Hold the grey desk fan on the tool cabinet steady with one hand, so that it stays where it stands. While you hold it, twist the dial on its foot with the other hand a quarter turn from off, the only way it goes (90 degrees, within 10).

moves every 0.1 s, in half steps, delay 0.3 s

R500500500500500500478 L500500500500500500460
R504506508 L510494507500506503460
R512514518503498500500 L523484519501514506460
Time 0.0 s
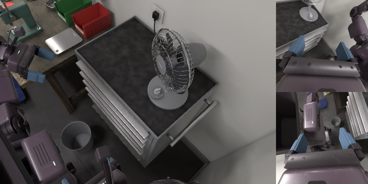C561 R479632269437559551574525562094e558676255 L432643355590543494499488401094e343686396

R520524534504496501500 L540476533500524507460
R528530544506494502500 L552472544501534508470
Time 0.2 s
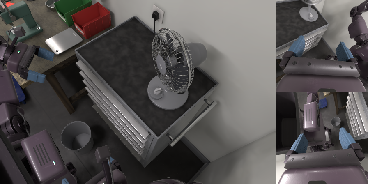C561 R479632270437559551574525562093e558676255 L432643355590543494499488401094e343686396

R530534551506492502500 L554474552499538504500
R530536551509492501500 L549482556497540498500
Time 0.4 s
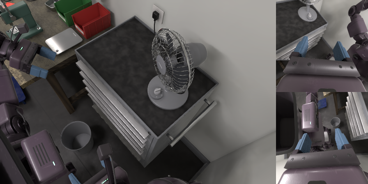C561 R480633271437559551574525563072e558678255 L434642356589545490495488401076e343683395

R530536551509494501500e493570524 L539500556492538490500
R532536552508494503500 L530518558491534481500
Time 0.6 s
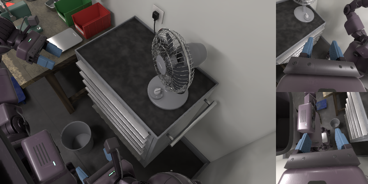C561 R483637277435557551572524565072e558683257 L441638362584549477480488403046e342678394

R532536552506494502500 L523536555488528475500
R533536550506494502500 L518550551486524471500
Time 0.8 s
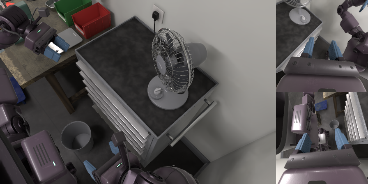C561 R486641282433555551570522568072e558690259 L445637367581547465467487407046e342673392

R533536550508494503500 L527562546483518469500
R534536549508494503500e498554489 L540572540480512469500
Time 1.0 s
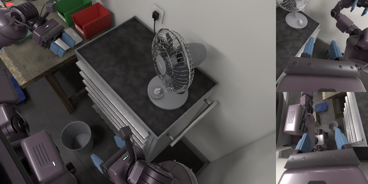C561 R490645287432553551568521570072e557698262 L448639373579540454455486412046e343673392

R536536547508494503500e502548477 L559576531481504472500e525578520
R539536545508494503500 L576576521482498477500
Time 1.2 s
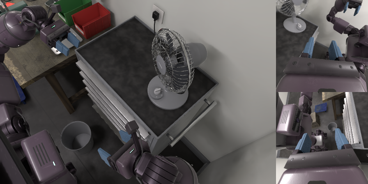C561 R493649292430551550567520572072e556704263 L450645378579529446447487416046e343680395

R538534544508494503500 L587574512481492485500
R539536545506496502500 L591574505482486490500
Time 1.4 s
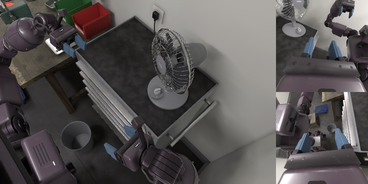C561 R497652297429549550565518574072e555710263 L455653382579517441442487419046e346690398

R542538544505496503500 L595572503483480493500
R543536540507496505500 L596568499483478496500
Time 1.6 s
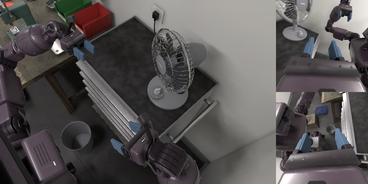C561 R500656302427547550563517576072e555715261 L463660384581507441442486420046e349697399

R544536538507496505500 L598566496483476496500
R547536538506496502500e497528481 L599566494482474497500
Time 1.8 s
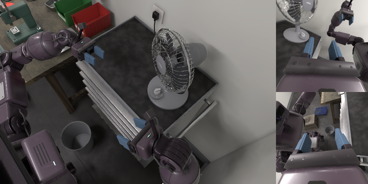C561 R505660307426545550561516577072e554720261 L472668385584501445446483418046e354702401

R547538538506496502500e502522472 L601562492481472499500
R548536533505498503500 L602556491483472500500
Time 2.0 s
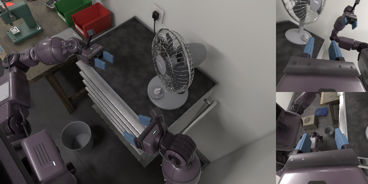C561 R509663310424543549560515579072e553724261 L482674385587496452452479415046e359706403

R544532528505498503500 L591548488486476502500
R537526524503498502500 L571538489491478506500
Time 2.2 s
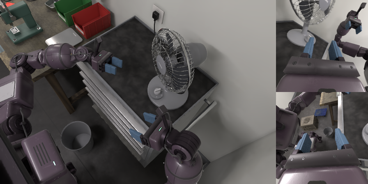C561 R513666314423542549559515580072e552728260 L490680385590493458458475413046e365709404

R529518518503498502500 L553526491494480505500
R526516516503498502500 L545520492495480507500e543424505
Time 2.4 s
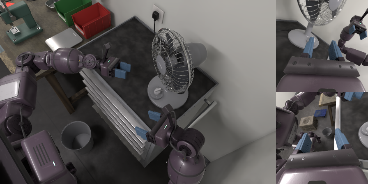C561 R519671318422539549558513581072e552730257 L503687383595490469468468411046e372709406

R531522519503498502500 L538524488498478510500e543428501
R536526522503498502500 L528520485501476513500e540424499
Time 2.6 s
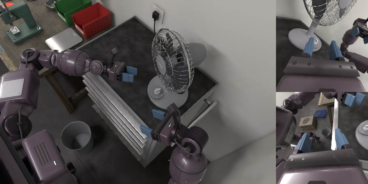C561 R522673320421538549557513581072e551732257 L510690382597491476475465410046e379703408

R538524519503498502500e504502491 L519512479504474512500
R544526521503498502500e509494480 L514512476505470513500
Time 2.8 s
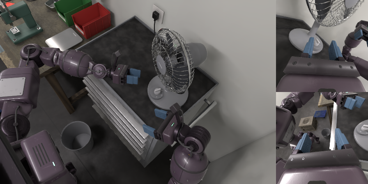C561 R524674321421537549556512582072e551732257 L513692381598492481479464409046e383696408

R553530525503496502500e508494486 L512512472507464517500
R555530526505496503500 L509508467509462519500
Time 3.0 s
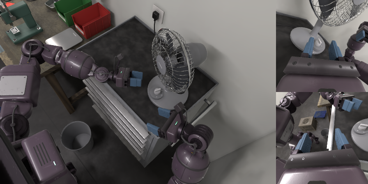C561 R529678324420535548555512583072e550734257 L517694379600496491491463408046e387689408

R554530531505496503500 L507506469509462519500
R555528533505496503500e505482503 L507504469510462517500
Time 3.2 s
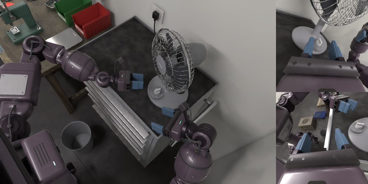C561 R533681326419534548554511583072e551733255 L518695377600501502502465407046e392682407

R554522538505496503500e509470504 L507502469509462516500
R553518540505494503500 L509500467509462516500
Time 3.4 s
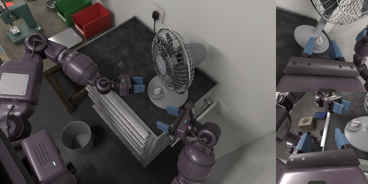C561 R538683328418533547553511584072e551733255 L519696374599506513514467407046e397676406

R549518544503494502500 L511504466509462516500
R546516549502494501500e504458532 L515504469510464514500
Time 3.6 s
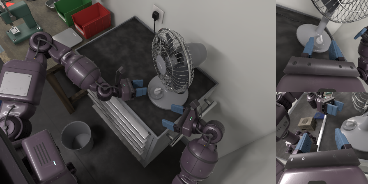C561 R545687332417530546551510585072e551732256 L520696370595512529531473409046e404672405

R540510548503494500500e505450531 L515502469509466511500
R532506545504494501500 L512500472508468510500
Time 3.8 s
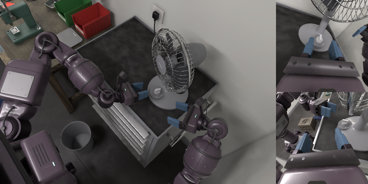C561 R550688337415528545549509587072e552729258 L521696367590516542544477413046e412669402

R528508544503496502500 L513502475508470510500e574484457
R525508537502498501500 L512504479507474507500e563478456
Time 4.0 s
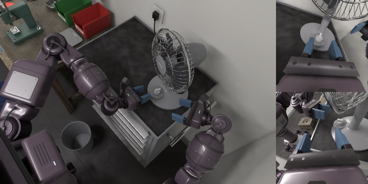C561 R554690340414528543547509588072e552725261 L522697364585518550553481417046e422667399

R523506530502498501500 L511502481505480506500e550480460
R514500525 L506500485504484505500
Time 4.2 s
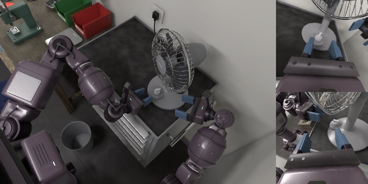C561 R558691346413527541545507589072e552720265 L524697361576520562565486425046e430666395

R511502522 L504500488504488505500
R510506514500500500500 L505504493503492502500
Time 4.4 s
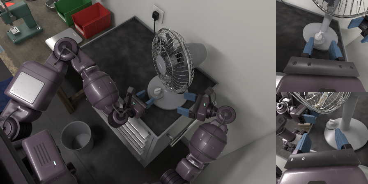C561 R561692350412526541544508589072e551717269 L525698359570520569571490431046e437664390

R504502505
hold
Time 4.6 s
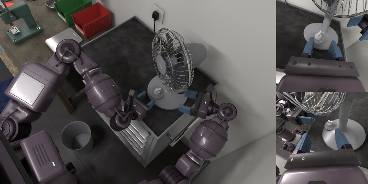C561 R561691351412525540543507590072e550713272 L525697357567520572574491434046e441662387

hold
hold
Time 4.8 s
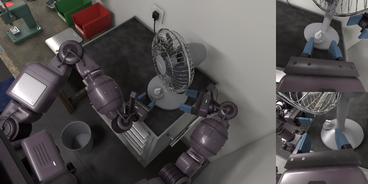C561 R563692353412525540543507590072e550711274 L526698357564520574577493436046e443662385

hold
Re509492487
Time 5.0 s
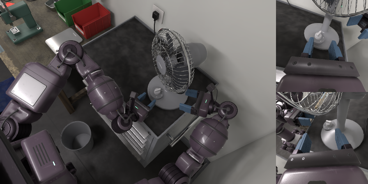C561 R562692353412525540543507590072e550711274 L526697356564520575577493436046e443662385

Re515484479
Re516480477
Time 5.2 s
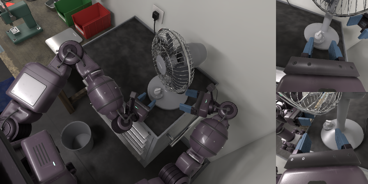C561 R563692353412525540543507590072e550711274 L526698357564520574577493436046e443662385

Re514480480
R500500500e514480480
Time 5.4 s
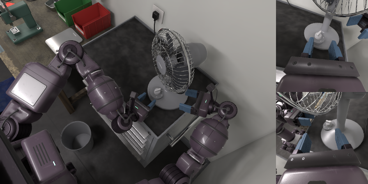C561 R562692353412525540543507590072e550711273 L526698357564520574577493436046e443663385

Re511478481
Re510476482
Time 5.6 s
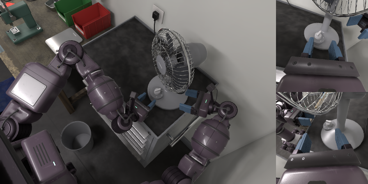C561 R563692353412525541543507590072e552709271 L526697357564520574577493436046e443663385

hold
hold
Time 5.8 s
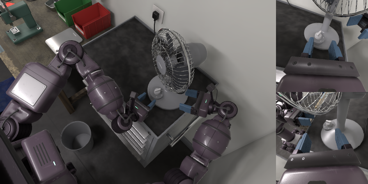C561 R563692353412525541543507590072e553706269 L526697356564520574577493436046e443663385

hold
hold
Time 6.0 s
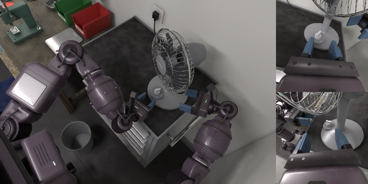C561 R563692353412525541543507590072e554704267 L526697356564520574577493436046e443662385

hold
hold
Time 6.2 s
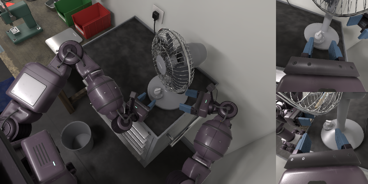C561 R563692353412525541544507590072e554703267 L526698357564520574577493436046e443663385

R494506523505512503500e503510492 L505504503502492501500
R488512548511524508500 L511508505502482504500
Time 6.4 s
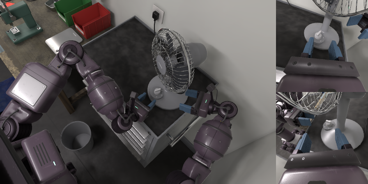C561 R563692353412525541544507590072e555704267 L526698357564520574577493436046e443663385

R483514566515534510500 L515512506505476506500
R477512574516536511500 L518512510507476505500
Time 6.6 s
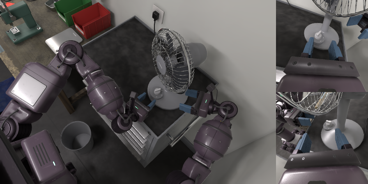C561 R563692353412525541544506590072e555703267 L526697357564520575577493436046e443662385

R463512584515534510500 L519514518507476505500
R452512589513530509500 L522512525505478503500
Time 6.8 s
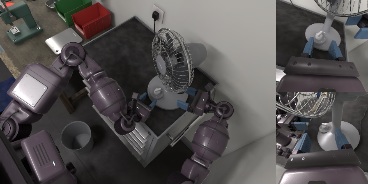C561 R561693357415522548550505586072e555706266 L527698357559520578580494441046e446663384

R453508577508520506500 L521512529503484502500
R462504554505512503500 L517508529502490501500
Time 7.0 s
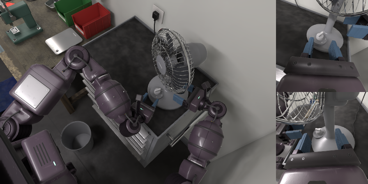C561 R559694365421516559560502580072e554710265 L529699358552519583585497448046e450664381

R479500527 L509502519
R491502509
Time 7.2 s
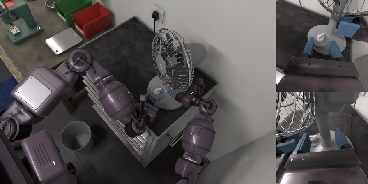C561 R555696374427511568568501573072e552714267 L531701360545519588589499455046e453666379

R500502500
hold
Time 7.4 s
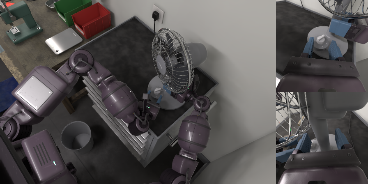C561 R550696381431508572572500569072e551716270 L533702364540518590591500459046e454667378

hold
R502498501500500500460 L509508519501502498500
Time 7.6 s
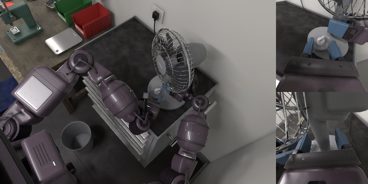C561 R550696381431508572572500569072e550716271 L533701364540518590591500459046e453667378

R505500503500500500460 L520518538
R504500505500500500460 L522520549502502501500
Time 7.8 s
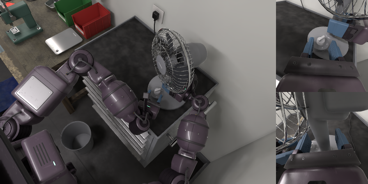C561 R550696381431508572572500569072e550716271 L533702365541518590591500459046e453667378

L521514544502502501500e491504509
R501498498500500500460 L514506532e494500505
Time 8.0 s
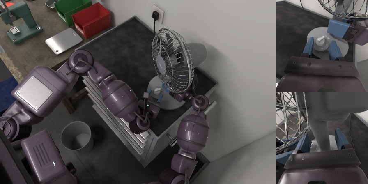C561 R550696381431508572572500569072e550716271 L534702365541518589591500458046e453667379

R498498499500500500460 L511502522e495500504
R500504500500500500462 L505506513
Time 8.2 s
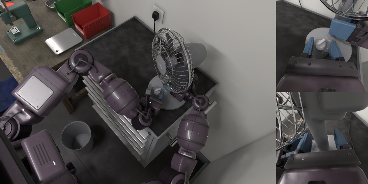C561 R550697382431508572572501569059e550716272 L536705372542517589591501458046e452669380

hold
hold
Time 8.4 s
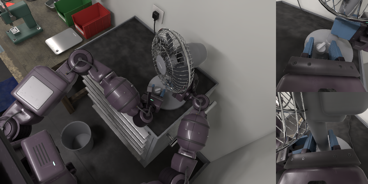C561 R550696381431508572572500569033e550715272 L538705375542517589590500457046e452669380

hold
hold
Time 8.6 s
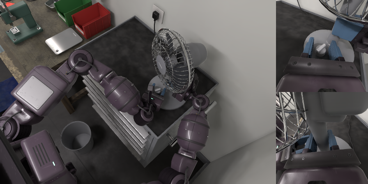C561 R550696381431508572572500569033e550715271 L538705376542517589590500457046e452669381

L502498501
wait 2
L500500500
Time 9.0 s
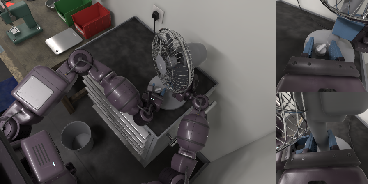C561 R550696381431508572572500569033e550715272 L538706376542517589590500457046e452670381

hold
L500500500500500500460
L500500500500500500460
L500500500500500500460
hold
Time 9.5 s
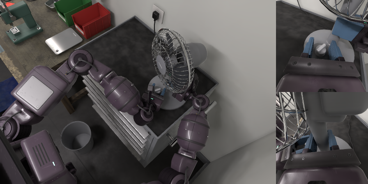C561 R550696381431508572572500569033e550715272 L538705376542517589590500457046e452670381

L502500501500500500464
hold
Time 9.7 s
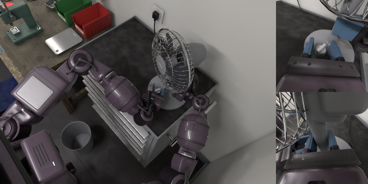C561 R550696381431508572572500569033e550715272 L538705376542517589590500457044e452670381

L503500500500502500500
L503500500500510500500
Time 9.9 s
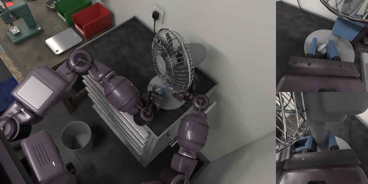C561 R550696381431508572572500569033e550715272 L538705376542517589590500457031e452670381

L503500500498520499500
L506500499498530499500
L506500499498536499500
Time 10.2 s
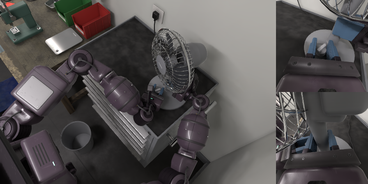C561 R550696381431508572572500569033e550715271 L538705376542517589590500457031e451670381

L504500498498540499500
L504500498498540499500
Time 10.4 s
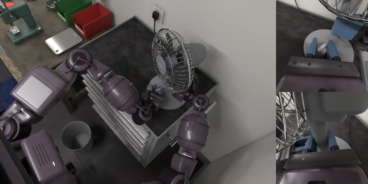C561 R550696381431508572572500569033e550715271 L538705376546517587589500454031e450669383

L504500498500540497500e452492530
L504500498500542497500
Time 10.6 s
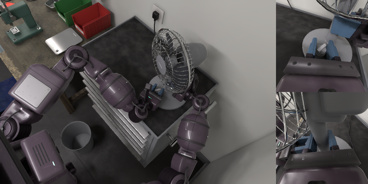C561 R550696381431508572572500569033e550715271 L539705376558517580581500441031e446668385

L504500498498542499500
L504500498498540499500
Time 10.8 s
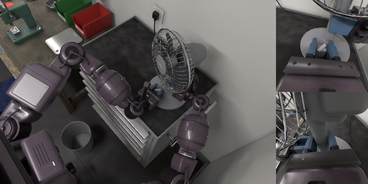C561 R550696381431508572572500569033e550715271 L539705375569517571572501430031e441668389

L504500498498540499500
L504500498498542499500
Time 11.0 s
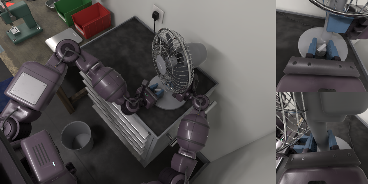C561 R550696381431508572572500569033e550715272 L539705375578517560561501421031e436667392

L503500500498542499500
L503500500498540499500
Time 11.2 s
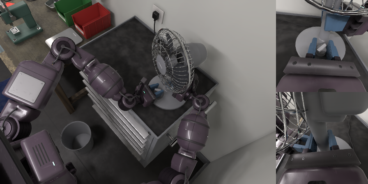C561 R550696381431508572572500569033e550715272 L539705375586517548549501413031e431667395

L503500500498540499500
L503500500498540499500
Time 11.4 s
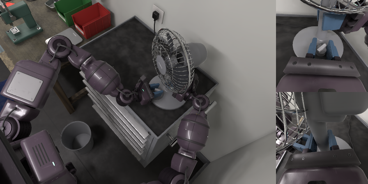C561 R550696381431508572572500569033e550715272 L540705374592517535535501406031e426668397

L503500500498540499500
L503498500498540499500
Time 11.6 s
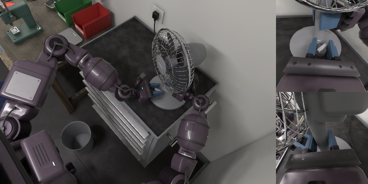C561 R550696381431508572572500569033e550715272 L540705374596517521521501402031e422669399

L503498500498540499500
L503498500498540499500
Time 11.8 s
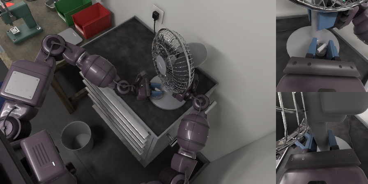C561 R550696381431508572572500569033e550715271 L540705373598517506506501400031e418672401

L503498500498538499500
L503498500498534499500
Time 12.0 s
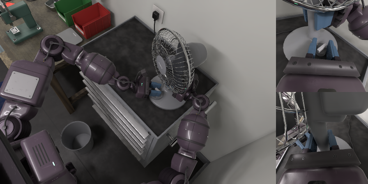C561 R550696381431508572572500569033e550715271 L540706373598517492492501400031e415675403

L503498500498526499500
L503498502498518499500
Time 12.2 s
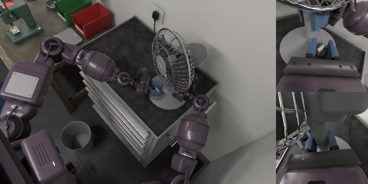C561 R550696381431508572572500569033e550715271 L539706372596517478478501403031e413680404

L503498502498510499500
hold
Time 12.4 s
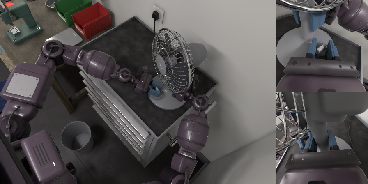C561 R550696381431508572572500569033e550715271 L539706372592517466465501406031e413686405

hold
hold
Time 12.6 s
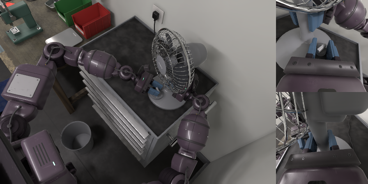C561 R550696381431508572572500569033e550715271 L539706372590518459459501409031e413689405

hold
hold
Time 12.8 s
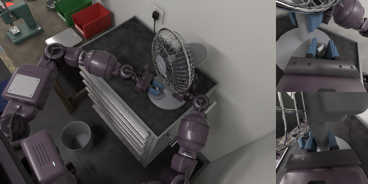C561 R550696381431508572572500569033e550715271 L539706372589518458457501410031e413690405

hold
hold
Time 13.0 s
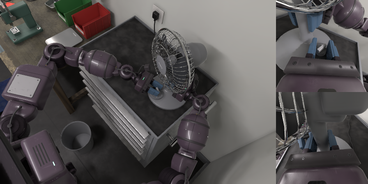C561 R550696381431508572572500569033e550715271 L539706372589518458457501410031e413690405

hold
hold
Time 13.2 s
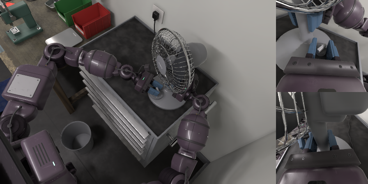C561 R550696381431508572572500569033e550715271 L539706372589517458457501410031e413690405

hold
R499504502498500499529 L502498504498498499519
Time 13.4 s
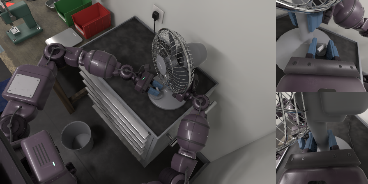C561 R550696381431508572572500569033e550715271 L539706372589517458457501410031e413690405

hold
hold
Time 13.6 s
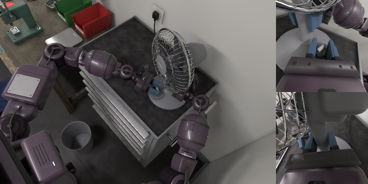C561 R550696381431508572572500569033e550715271 L539706372589517458457501410031e413690405

hold
L503498502
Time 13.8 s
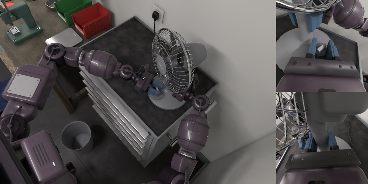C561 R550696381431508572572500569033e550715271 L539706372589517458457501410031e413690405

hold
R501500498 L500500500
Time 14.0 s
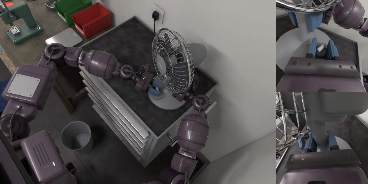C561 R550696381431508572572500569034e550715271 L539706372589517458457501410031e413690405

R515500489 L485496507500498503500
R533500474501498498500 L467490516503494507500
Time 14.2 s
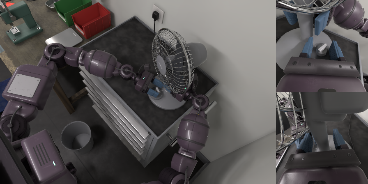C561 R550696382431509572572500569061e550715271 L539706372589517458457501410050e413690405

R555496456498496496500 L441480522506492512500
R570496442494496491500 L419476521506490519500
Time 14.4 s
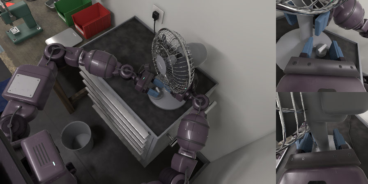C561 R550696381431509572572500569062e550715271 L540705372589517458457501410050e413690405

R581500437488494486500 L407476525505492521500
R585504435481492482500 L404480526505494518500
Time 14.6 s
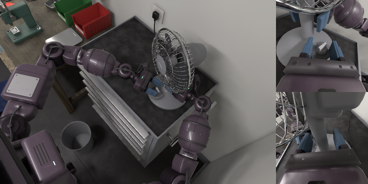C561 R553696379431509572572500570062e551715270 L537705374590519460459500409050e410687406

R585502438479492481500 L405486531502494514500
R585502438479494481500 L404486533503494510500
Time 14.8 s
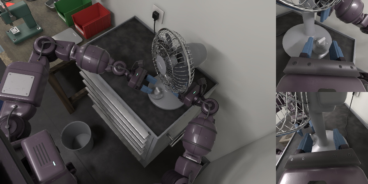C561 R560696374430512570571499571062e552712268 L529702376590525463462500407050e403677406

R575500442483498483500 L417486527504496508500
R557500454488500486500 L433488522504498505500
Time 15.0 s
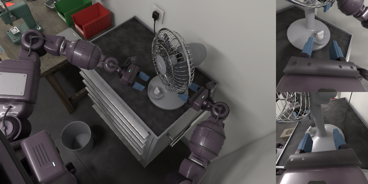C561 R566696368429517568569499572062e554707267 L521700377589530465464500407050e394668405

R534502472493500493500 L464494514502498504500
L485500507
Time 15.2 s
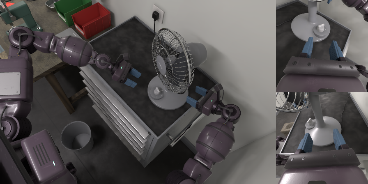C561 R575696362429527565567500574062e554701267 L512699381589534468466499406050e384664403

hold
hold
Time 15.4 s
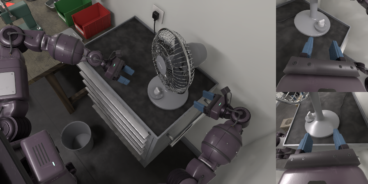C561 R583696355431536563567500574062e555696267 L502697383588536470468500405050e377663402

hold
hold
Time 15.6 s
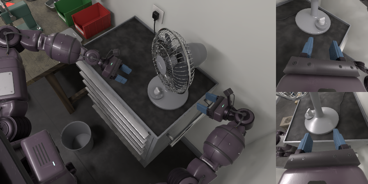C561 R585696354431537562567500574062e554695268 L500697384588537471468500405050e375662402

hold
hold
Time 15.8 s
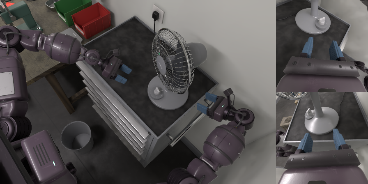C561 R585696354431537562567500574062e554695268 L500697384588537471468500405050e375662402

hold
hold
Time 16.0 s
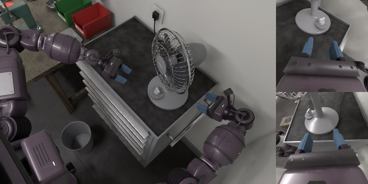C561 R585696354431537562567500574062e554695268 L500697384588537471468500405050e375662402

hold
hold
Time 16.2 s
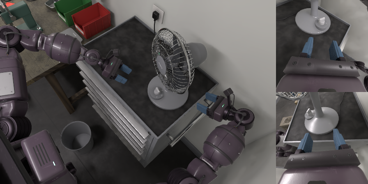C561 R585696354431537562567500574062e554695268 L500697384588537470468500405050e375662402

hold
hold
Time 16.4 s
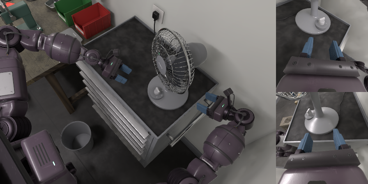C561 R585696354431537562567500574062e554695268 L500697384588537471468500405050e375662402

hold
hold
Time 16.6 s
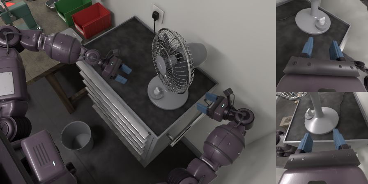C561 R585696354431537562567500574062e554695268 L500697384588537471468500405050e375662402

hold
hold
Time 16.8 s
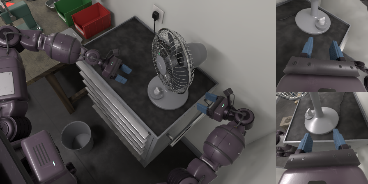C561 R585696354431537562567500574062e554695268 L500697384588537471468500405050e375662402

hold
hold
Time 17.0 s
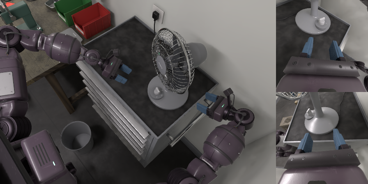C561 R585696354431537562567500574062e554695268 L500697384588537470468500405050e375662402

hold
hold
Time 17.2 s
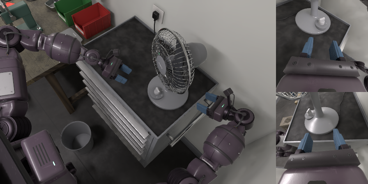C561 R585696354431537562567500574062e554695268 L500697384588537470468500405050e375662402

hold
hold
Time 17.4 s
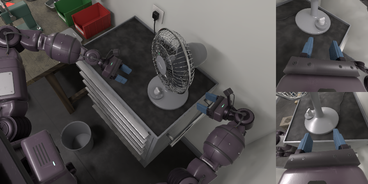C561 R585696354431537562567500574062e554695268 L500697384588537470468500405050e375662402

hold
hold
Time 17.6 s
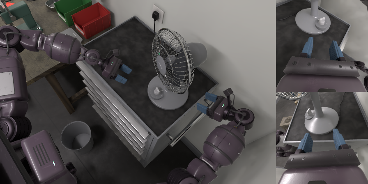C561 R585696354431537562567500574062e554695268 L500697384588537470468500405050e375662402

hold
hold
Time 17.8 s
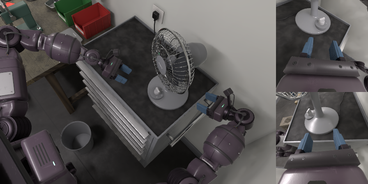C561 R585696354431537562567500574062e554695268 L500697384588537470468500405050e375662402

hold
hold
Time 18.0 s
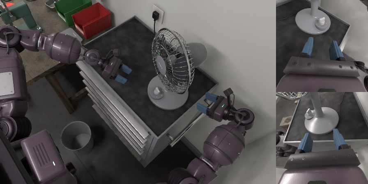C561 R585696354431537562567500574062e554695268 L500697384588537470468500405050e375662402

hold
hold
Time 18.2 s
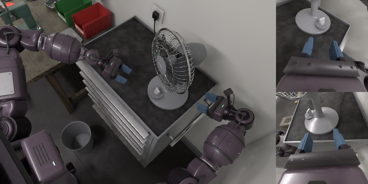C561 R585696354431537562567500574062e554695268 L500697384588537470468500405050e375662402

hold
hold
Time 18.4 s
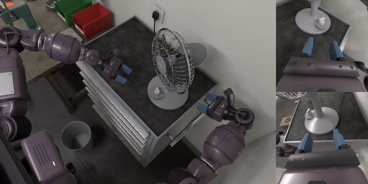C561 R585696354431537562567500574062e554695268 L500697384588537471468500405050e375662402

hold
hold
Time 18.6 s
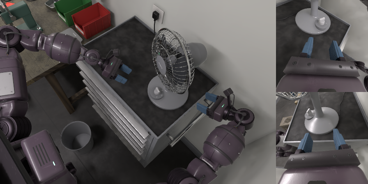C561 R585696354431537562567500574062e554695268 L500697384588537471468500405050e375662402

hold
hold
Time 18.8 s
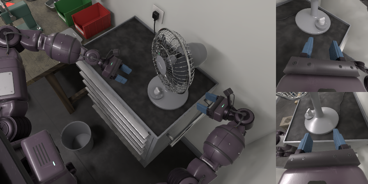C561 R585696354431537562567500574062e554695268 L500697384588537471468500405050e375662402

hold
hold
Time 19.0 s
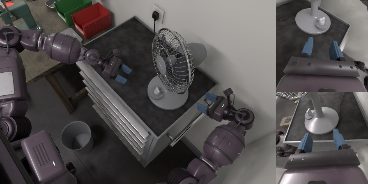C561 R585696354431537562567500574062e554695268 L500697384588537470468500405050e375662402

done
